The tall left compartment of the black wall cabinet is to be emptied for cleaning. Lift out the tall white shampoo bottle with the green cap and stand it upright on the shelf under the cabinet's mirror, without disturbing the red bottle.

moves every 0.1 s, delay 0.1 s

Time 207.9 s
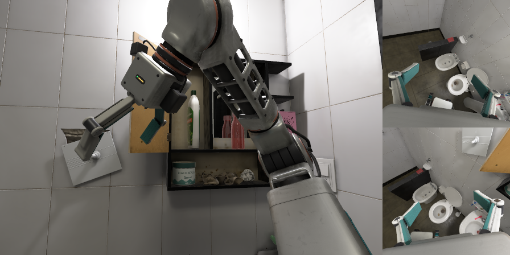C493 R468501338442571540540481590144e556508355 L385502220449579535542486590144e400505136

hold
Re495502503
Re488506507
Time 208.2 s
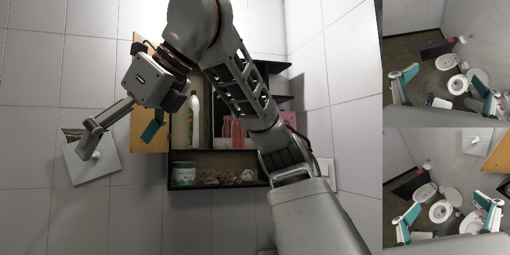C493 R468501338442571540540481590144e556508355 L385502220449579535542486590144e400506136

Re481509510
Re477510511
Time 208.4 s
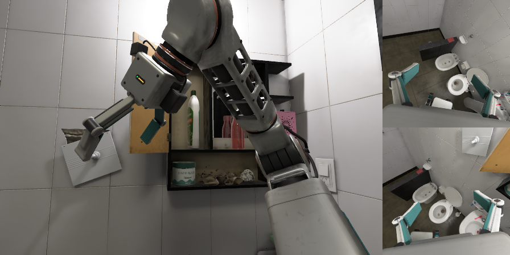C493 R468501338442571540540481590144e553509356 L385502220449578535542486590144e400506136

Re476510510
Re477510509
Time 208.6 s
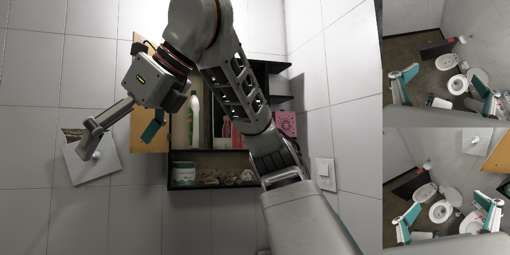C493 R468501338442571540540481590144e550511358 L385502220449579535542486590144e400506136

Re478509507
R500500500500500500460e480508506
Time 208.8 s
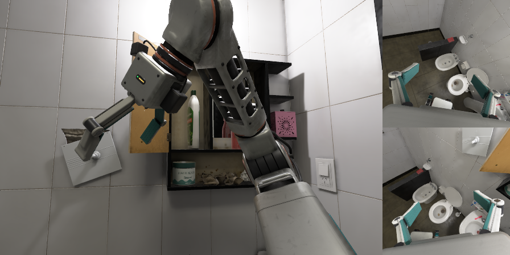C493 R468501338442571540539481590144e546512359 L385502220449578535542486590144e400506136

R502501502500500503460
R506501503501499507460
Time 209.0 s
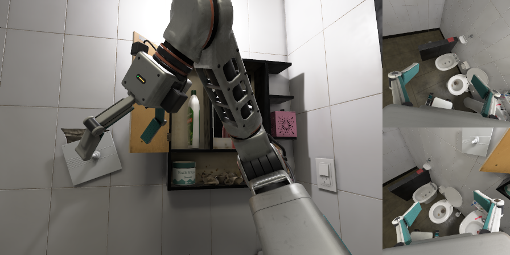C493 R468501338442571540540481590137e543513360 L385502220449579535542486590144e400505136

R511503506502498513460e511526517
R516503509504497518460e520537522
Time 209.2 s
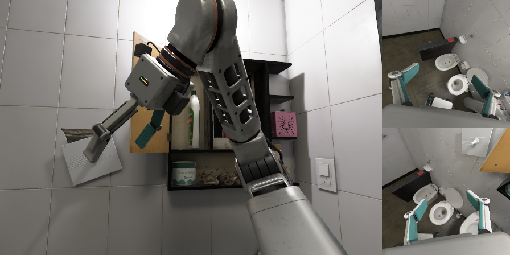C493 R469502339438567540540483590097e544517363 L385502220449579535542486590144e400505136

R519504511504496522460e528545523
R521504512505496524500e535552523
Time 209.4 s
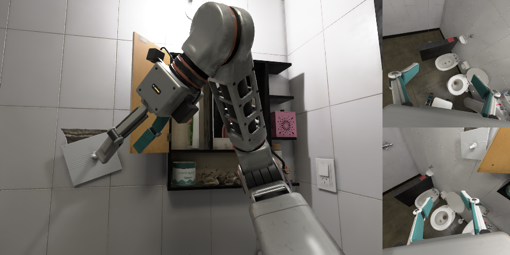C493 R472502341430559541540485590058e548523366 L385502220449579535542486590144e400506136

R522504512504495525500e538556520
R522504512504495525500
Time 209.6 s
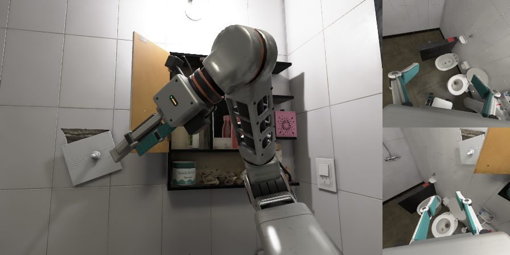C493 R475503343422547540539488591057e553531370 L385502220449579536542486590144e400505136

R523504512504495525500
R523504513505496525500e556564503
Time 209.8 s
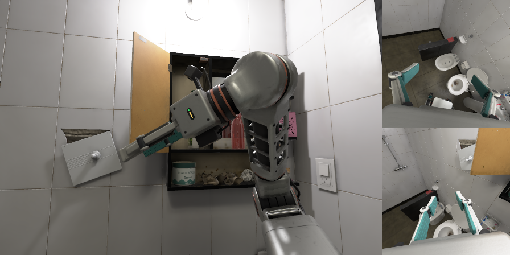C493 R479504344415535539538491592057e559541372 L385502220449579536542486590144e400506136

R521503512504498522500e564555494
R517501510503499517500e563541487
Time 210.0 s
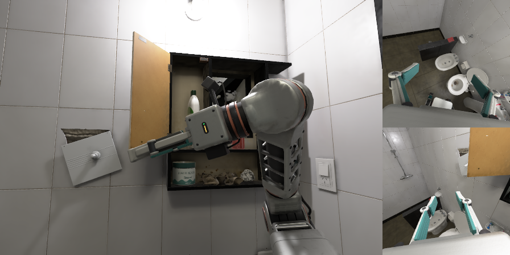C493 R482504347410523538538494592057e569551372 L385502220449579536542486590144e400506136

R514499507502499513500e561527480
R510499506502499510500e563518473
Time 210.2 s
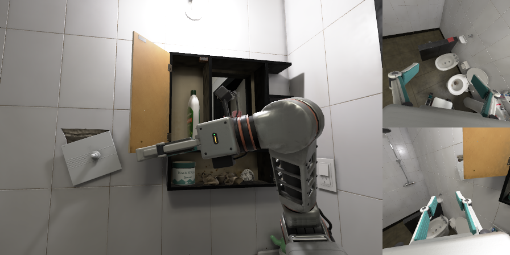C493 R484504348409517538538496592057e573554371 L385502220449579536542486590144e400506136

R509499507502499509500e576509458
R510499507502499509500e590499438
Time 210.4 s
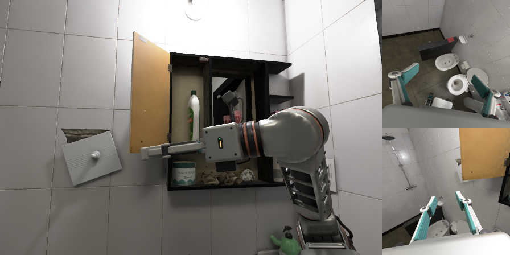C493 R486504349408510538538497592057e588558365 L385502220449579535542486590144e400505136

R515495512501501512500e593496424
R522491520501504516500e582502422
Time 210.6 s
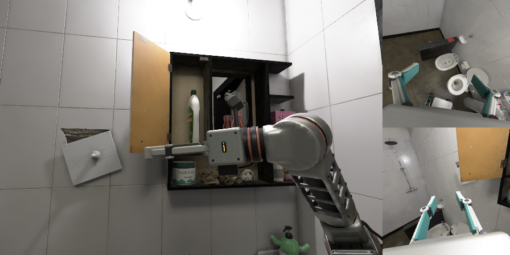C493 R488504351408505538538498592057e603558354 L385502220449579535542486590144e400505136

R527484532498509516500
R529478542496514511500
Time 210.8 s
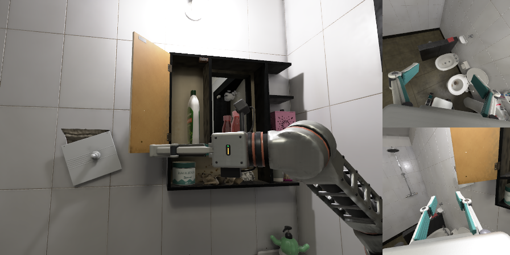C493 R490503353409499540540500591057e609557348 L385502220449579535542486590144e400505136

R524475544493517504500
R517475538492518498500
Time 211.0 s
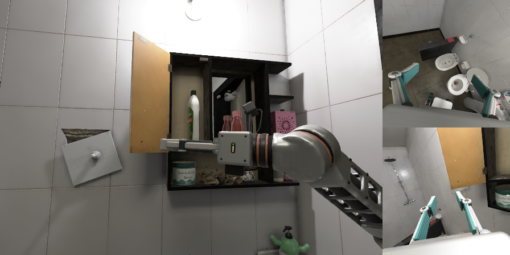C493 R496498361413495549549506587057e615557341 L385501220449579535542486590144e400505136

R511477532491517495500
R509478529491516493500e491450495
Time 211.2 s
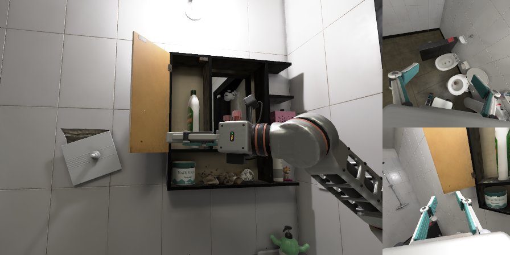C493 R498495367418500557557509582057e614551342 L385502220449578535542486590144e400505136

R509478528491516492500e496442481
R508477528491517491500e497434470
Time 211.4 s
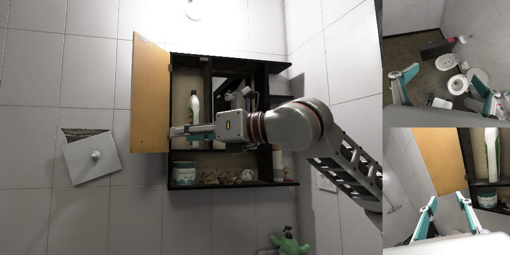C493 R500491371423506564564511576057e613543340 L385502220449578535542486590144e400505136

R508475530490518490500
R507474531490520490500
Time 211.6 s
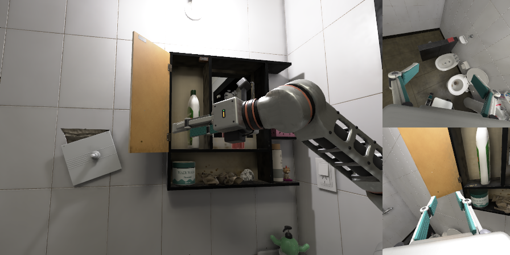C493 R501488376430514570572511569057e612532334 L385502220449578535542486590144e400505136

R508472533489520490500
R508472533489521490500
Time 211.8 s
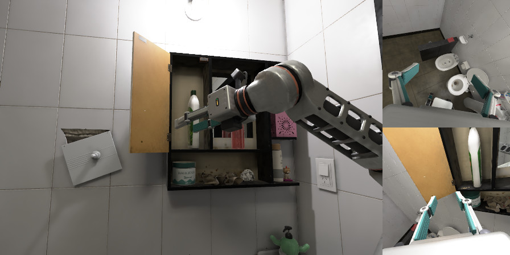C493 R502484381439522576579510560057e610520328 L385502220449578535542486590144e400505136

R509471534489521490500e461435471
R509471534489522490500e454443482
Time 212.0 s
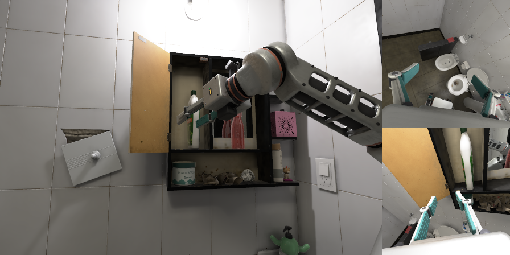C493 R504479387450530581586509550057e604509322 L385502220449578535542486590144e400505136

R509471534490522491500e448451493
R509472534490522491500e443457499
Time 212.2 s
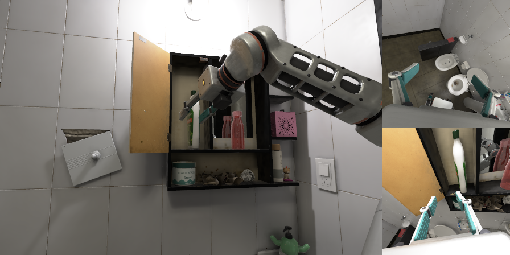C493 R505475392461538584592507539057e596501321 L385502220449578535542486590144e400506136

R509473532490521491500e440462502
R509475529491519492500e441468503
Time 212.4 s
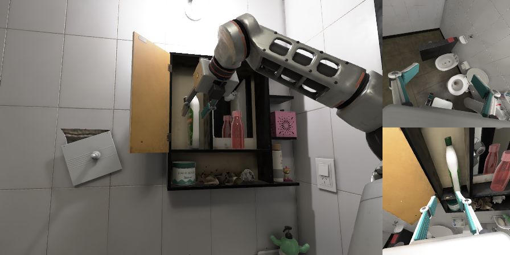C493 R507470397473544585596504528057e587494321 L385502220449578535542486590144e400506136

R507480523493516494500e449477505
R505486517495512496500e462485506
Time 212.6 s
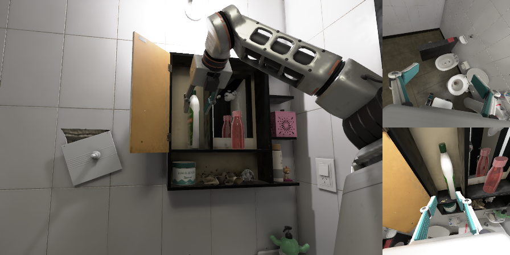C493 R508467401483549585598502519057e579490321 L385502220449578535542486590144e400505136

hold
hold
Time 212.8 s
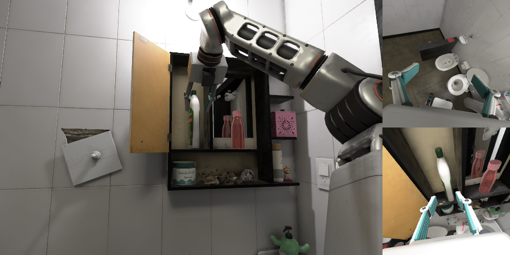C493 R508465403488552585599501514057e574488322 L385502220449578535542486590144e400505136

hold
hold
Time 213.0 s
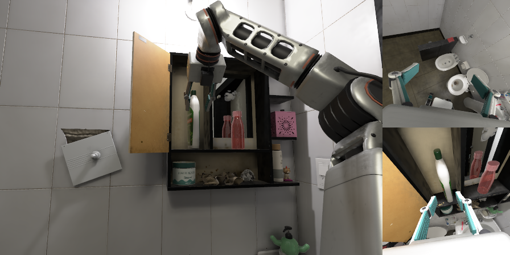C493 R508465404489552585599500513057e573488322 L385502220449578535542486590144e400506136

hold
hold
R499500510498499499500e492502508
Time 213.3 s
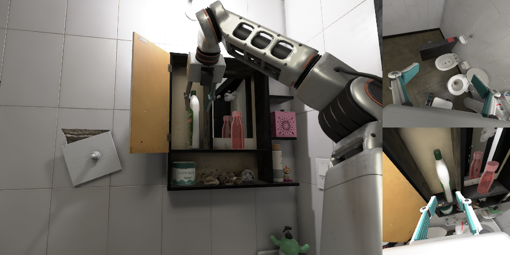C493 R508465404489551585599500513057e573488322 L385502220449579535542486590144e400506136

R498500521497499499500e484503517
R496501534496499499500e475506527
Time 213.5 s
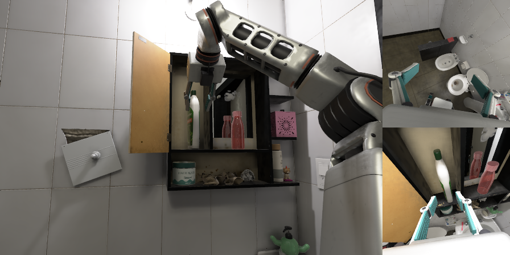C493 R508465405489552585599500513057e571488324 L385502220449578535542486590144e400506136

R494502542496499499500e472508531
R494504543e472510531
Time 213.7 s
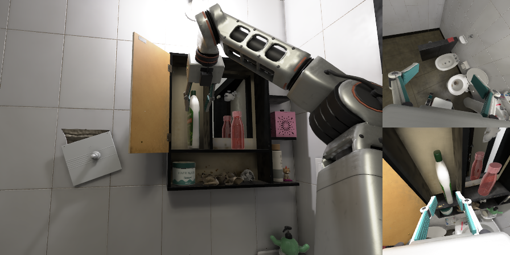C493 R508465410488554583599500514057e567489329 L385502220449578535542486590144e400506136

R495504541e475509526
R495504538e477507521
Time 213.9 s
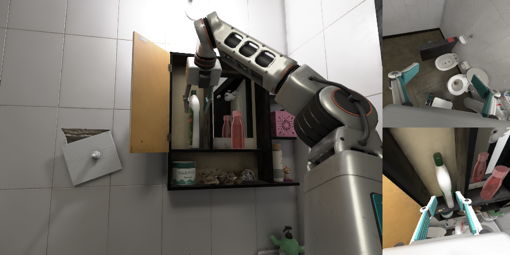C493 R507465416488556582599500515057e562490333 L385502220449578535542486590144e400506136

R495504537
R495503534
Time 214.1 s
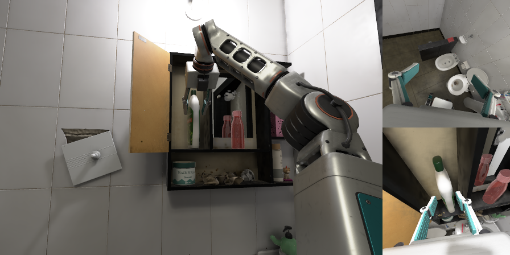C493 R506466422488556582599499515057e559491336 L385502220449578535542486590144e400505136

R496503529
R498501519
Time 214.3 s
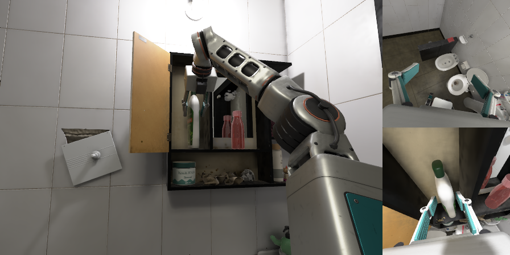C493 R505466428488556582599500515057e556492338 L385502220449578535542486590144e400505136

hold
R500500504
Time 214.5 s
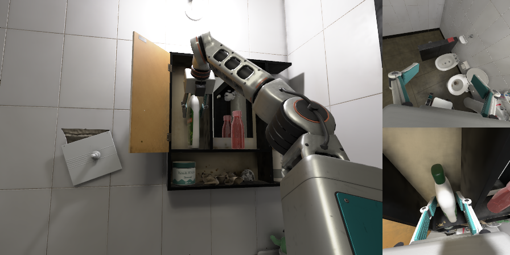C493 R505467431488556582599499515057e554492338 L385502220449578535542486590144e400505136

R500500501500500500473
hold
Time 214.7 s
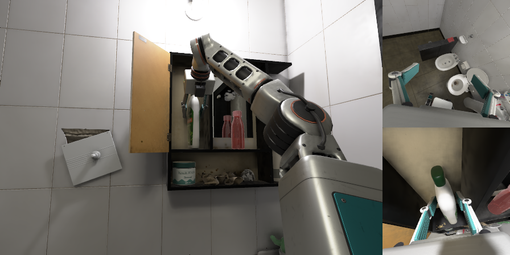C493 R505467431488556582599499515057e554492339 L385502220449578535542486590144e400505136

hold
hold
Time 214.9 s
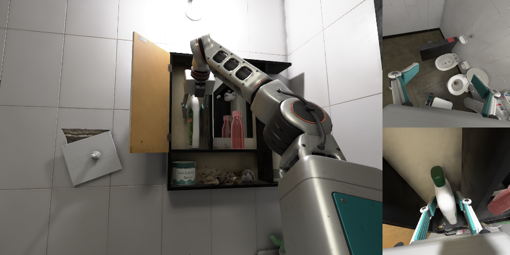C493 R505467431488556582599499515050e554492339 L385502220449579535542486590144e400505136

hold
hold
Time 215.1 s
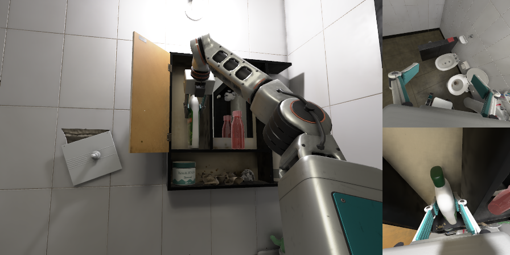C493 R505467431488556582599499515039e554492339 L385502220449579535542486590144e400505136

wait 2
R500493500
R501487498
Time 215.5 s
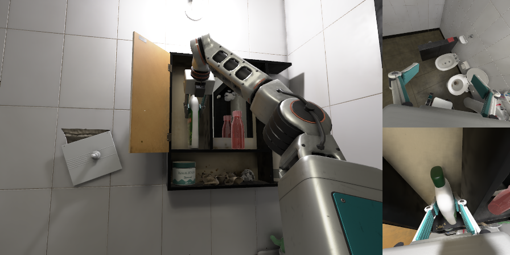C493 R505467431488556582599499515038e553492338 L385502220449579535542486590144e400505136

R502483487
R504483471
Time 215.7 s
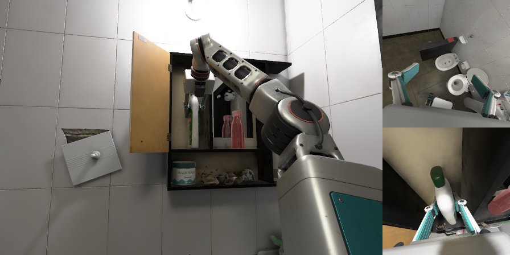C493 R505465431488557582599500515038e551491337 L385501220449579535542486590144e400505135

R507486454
R512490443e541495481
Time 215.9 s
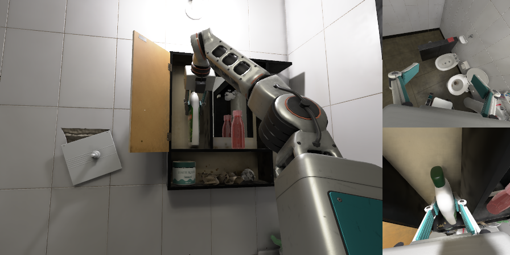C493 R505463427488556582599499514038e554490334 L385502220449579535542486590144e400505135

R520495440500498501500e549499482
R528498444500496501500
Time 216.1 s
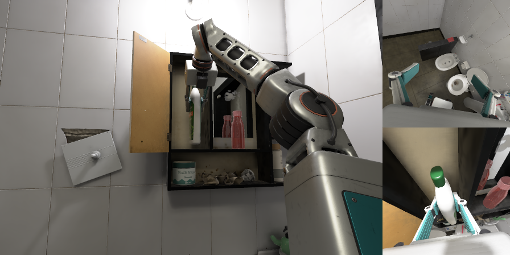C493 R507462419488556582599499514038e561489332 L385502220449579535542486590144e400505136

R542499460499492501500
R554499479499489500500
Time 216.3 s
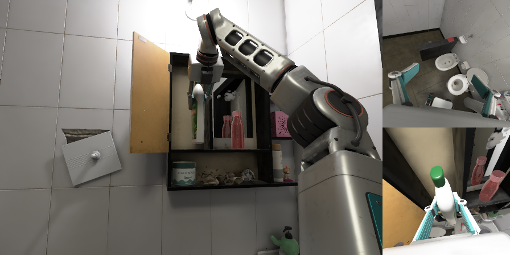C493 R511462410487555582599500516038e570490329 L385502220449579535542486590144e400506136

R561499496499487500500
R561500507500487500500
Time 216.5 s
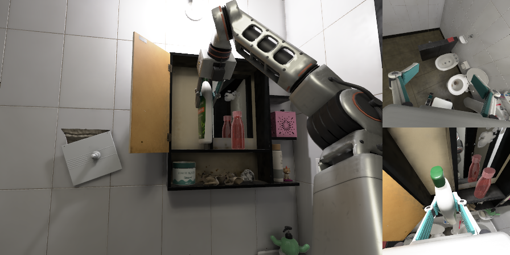C493 R520461407482556581597500522038e577493329 L385502220449579535542486590144e400506136

R550500508500489500500
R538499507500492500500
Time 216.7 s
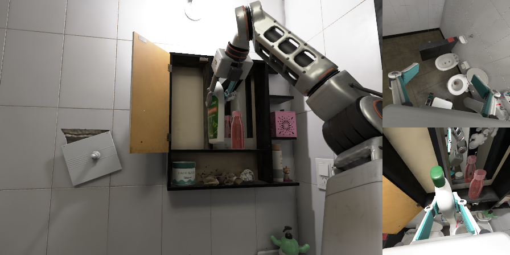C493 R529462408476556579596500529038e583497329 L385502220449579535542486590144e400506135

R523498503
hold
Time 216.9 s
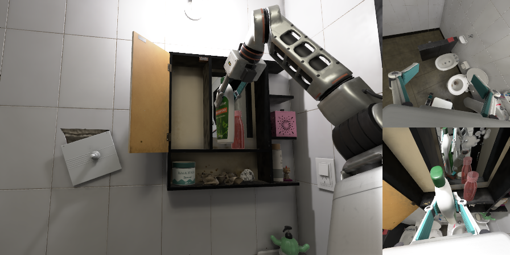C493 R535462409472556578594500534038e585498329 L385502220449579535542486590144e400506136

hold
R501498499
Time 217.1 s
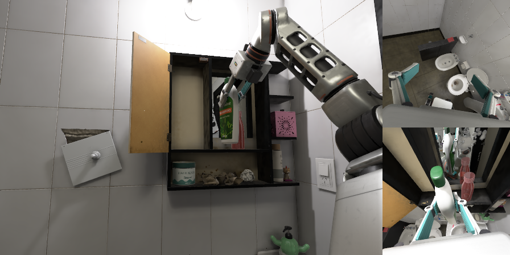C493 R537462410471556577594500535038e586498329 L385502220449579535542486590144e400506136

hold
hold
hold
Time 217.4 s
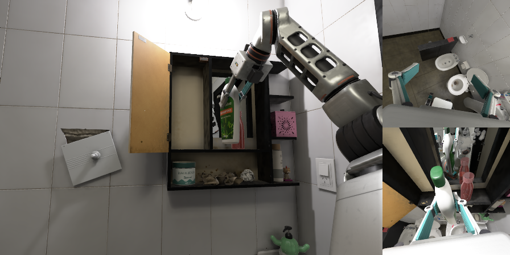C493 R537462410472556577594500534038e586498329 L385502220449579535542486590144e400506136

hold
R499498498
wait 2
R498499510
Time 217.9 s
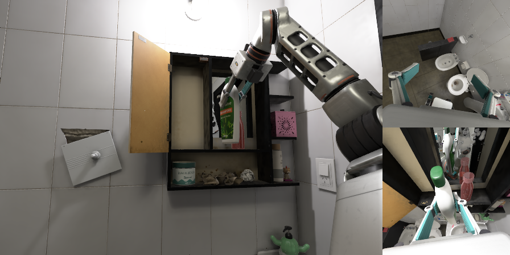C493 R537462409472556578594500534038e585498329 L385502220449579535542486590144e400506136

R496500524
R493502540
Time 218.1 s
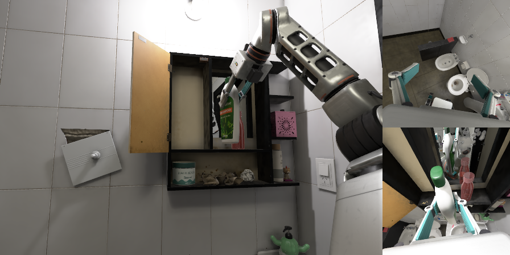C493 R536462411472556578594500535038e584498330 L385502220449578535542486590144e400506136

R491503550
R490504555501500500500
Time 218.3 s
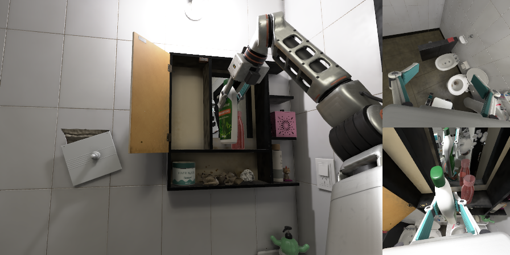C493 R535462417471557577594500535038e580497333 L385502220449578535542486590144e400506136

R491504553
R493508541e476505521
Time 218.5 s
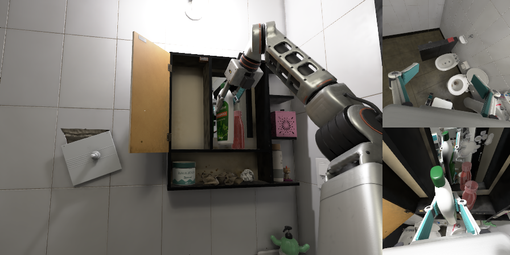C493 R534463426471557577594500535038e574496336 L385502220449578535542486590144e400506135

R495511527e492510517
R498510514e503510511
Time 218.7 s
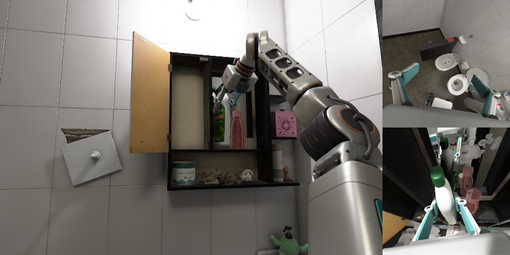C493 R532464433471557577594500535038e571498339 L385502220449578535542486590144e400506135

Re504506505
hold
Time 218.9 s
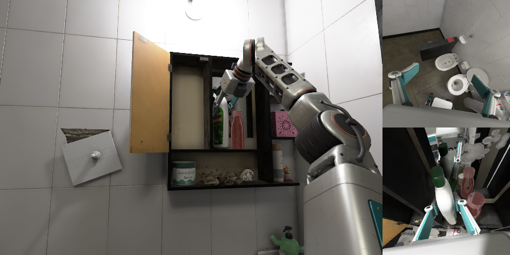C493 R532467435471556578594500535038e572499340 L385502220449579535542486590144e400506135

hold
hold
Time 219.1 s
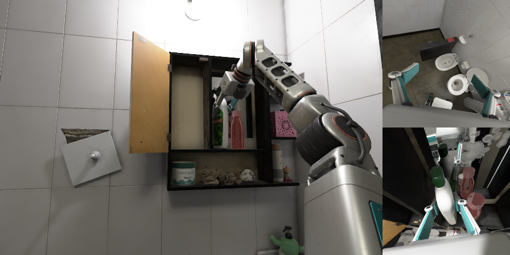C493 R532467435471556578594500535038e572499341 L385502220449578535542486590144e400506136

R500499499
R500500499500500500512
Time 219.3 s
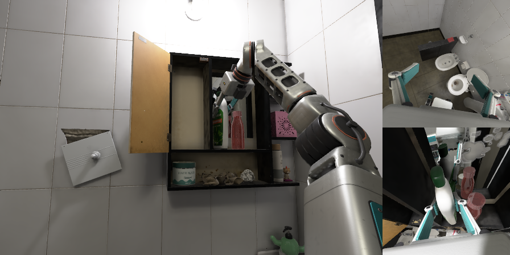C493 R532467435471556578594500535038e572499341 L385502220449579535542486590144e400506136

hold
hold
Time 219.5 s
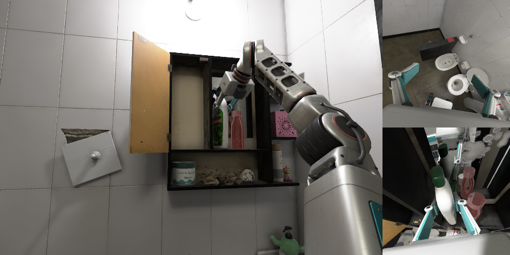C493 R532467435471556578594500535041e572499341 L385502220449579535542486590144e400506136

R500501500
R501501499
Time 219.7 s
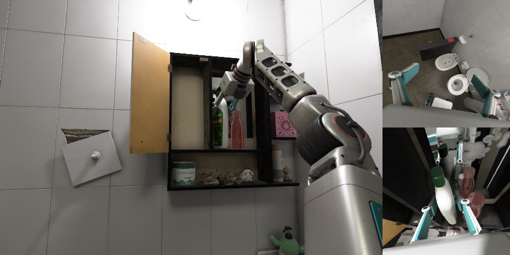C493 R532467435471556578594500535051e572499341 L385502220449579535542486590144e400506136

R504501492
R507499482
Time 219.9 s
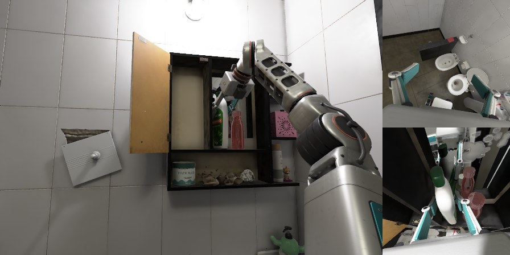C493 R532467435471556578594500535051e572499341 L385502220449579535542486590144e400506136

R512498468
R516497458
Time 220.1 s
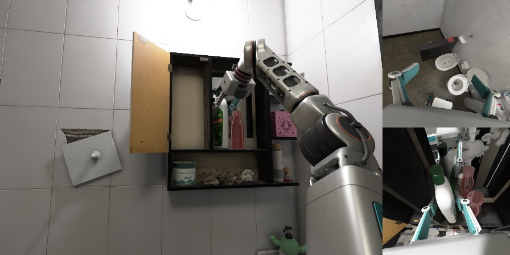C493 R533467432472556578594500535051e577500339 L385502220449579535542486590144e400506136

R519497449
R520496446
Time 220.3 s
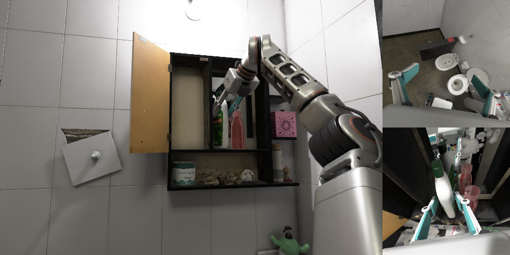C493 R536466426471556578594500535051e582501336 L385502220449579535542486590144e400506136

R520496445
R519496448
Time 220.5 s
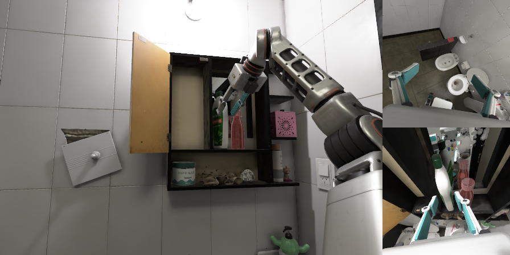C493 R539466417471555578594500535051e588502333 L385502220449579535542486590144e400506136

R516497457
R512498468
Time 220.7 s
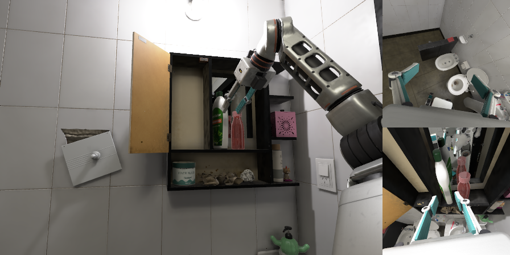C493 R542465409471555578594500535051e592502329 L385502220449579535542486590144e400506136

R507499481
R503500490
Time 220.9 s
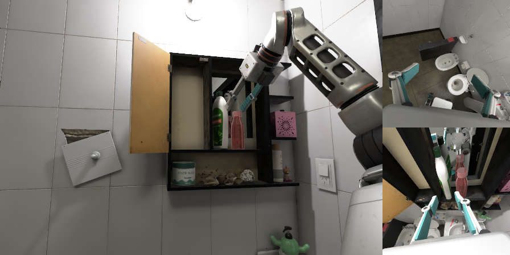C493 R544465404471555578594500535051e594503327 L385502220449579535542486590144e400506136

hold
hold
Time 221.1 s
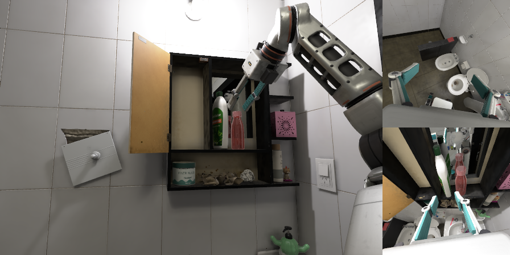C493 R544465402471556578594500535051e594502327 L385502220449579535542486590144e400506136

hold
hold
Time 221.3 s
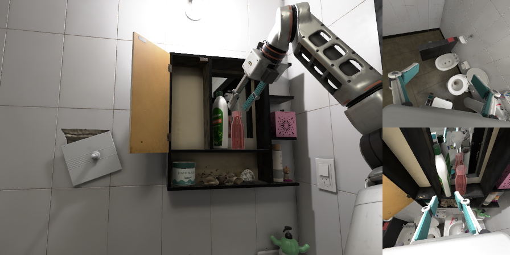C493 R544465402471556578594500535051e594502327 L385502220449579535542486590144e400506136

hold
hold
R500500501
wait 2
R500501501
hold
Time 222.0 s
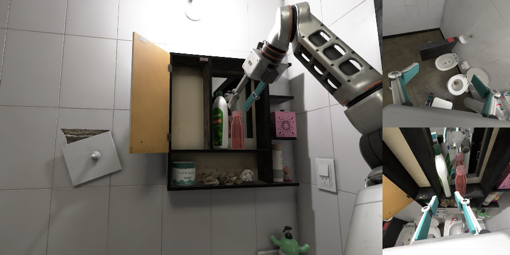C493 R544465402471556578594500535051e594502327 L385502220449579535542486590144e400506136

hold
hold
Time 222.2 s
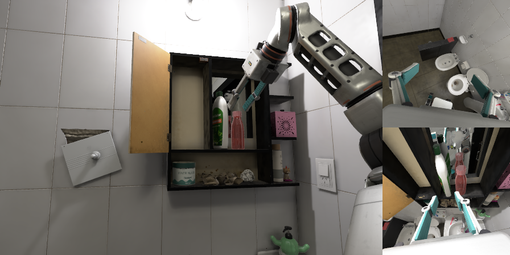C493 R544465403471556578594500535051e594502327 L385502220449579535542486590144e400506136

hold
hold
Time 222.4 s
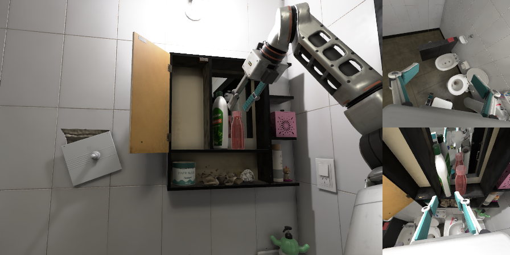C493 R544465403471556578594500535051e594502327 L385502220449579535542486590144e400506136

hold
hold
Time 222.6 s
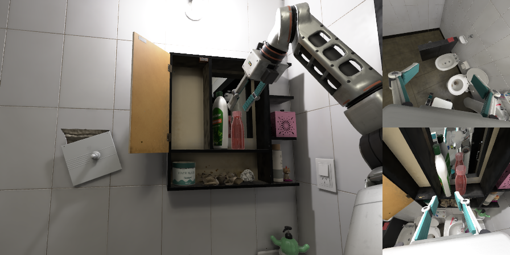C493 R544465403471556578594500535051e594502327 L385502220449579535542486590144e400506136

hold
hold
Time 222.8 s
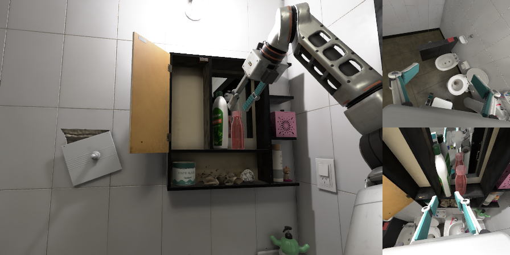C493 R544465403471556578594500535051e594502327 L385502220449579535542486590144e400506136

done
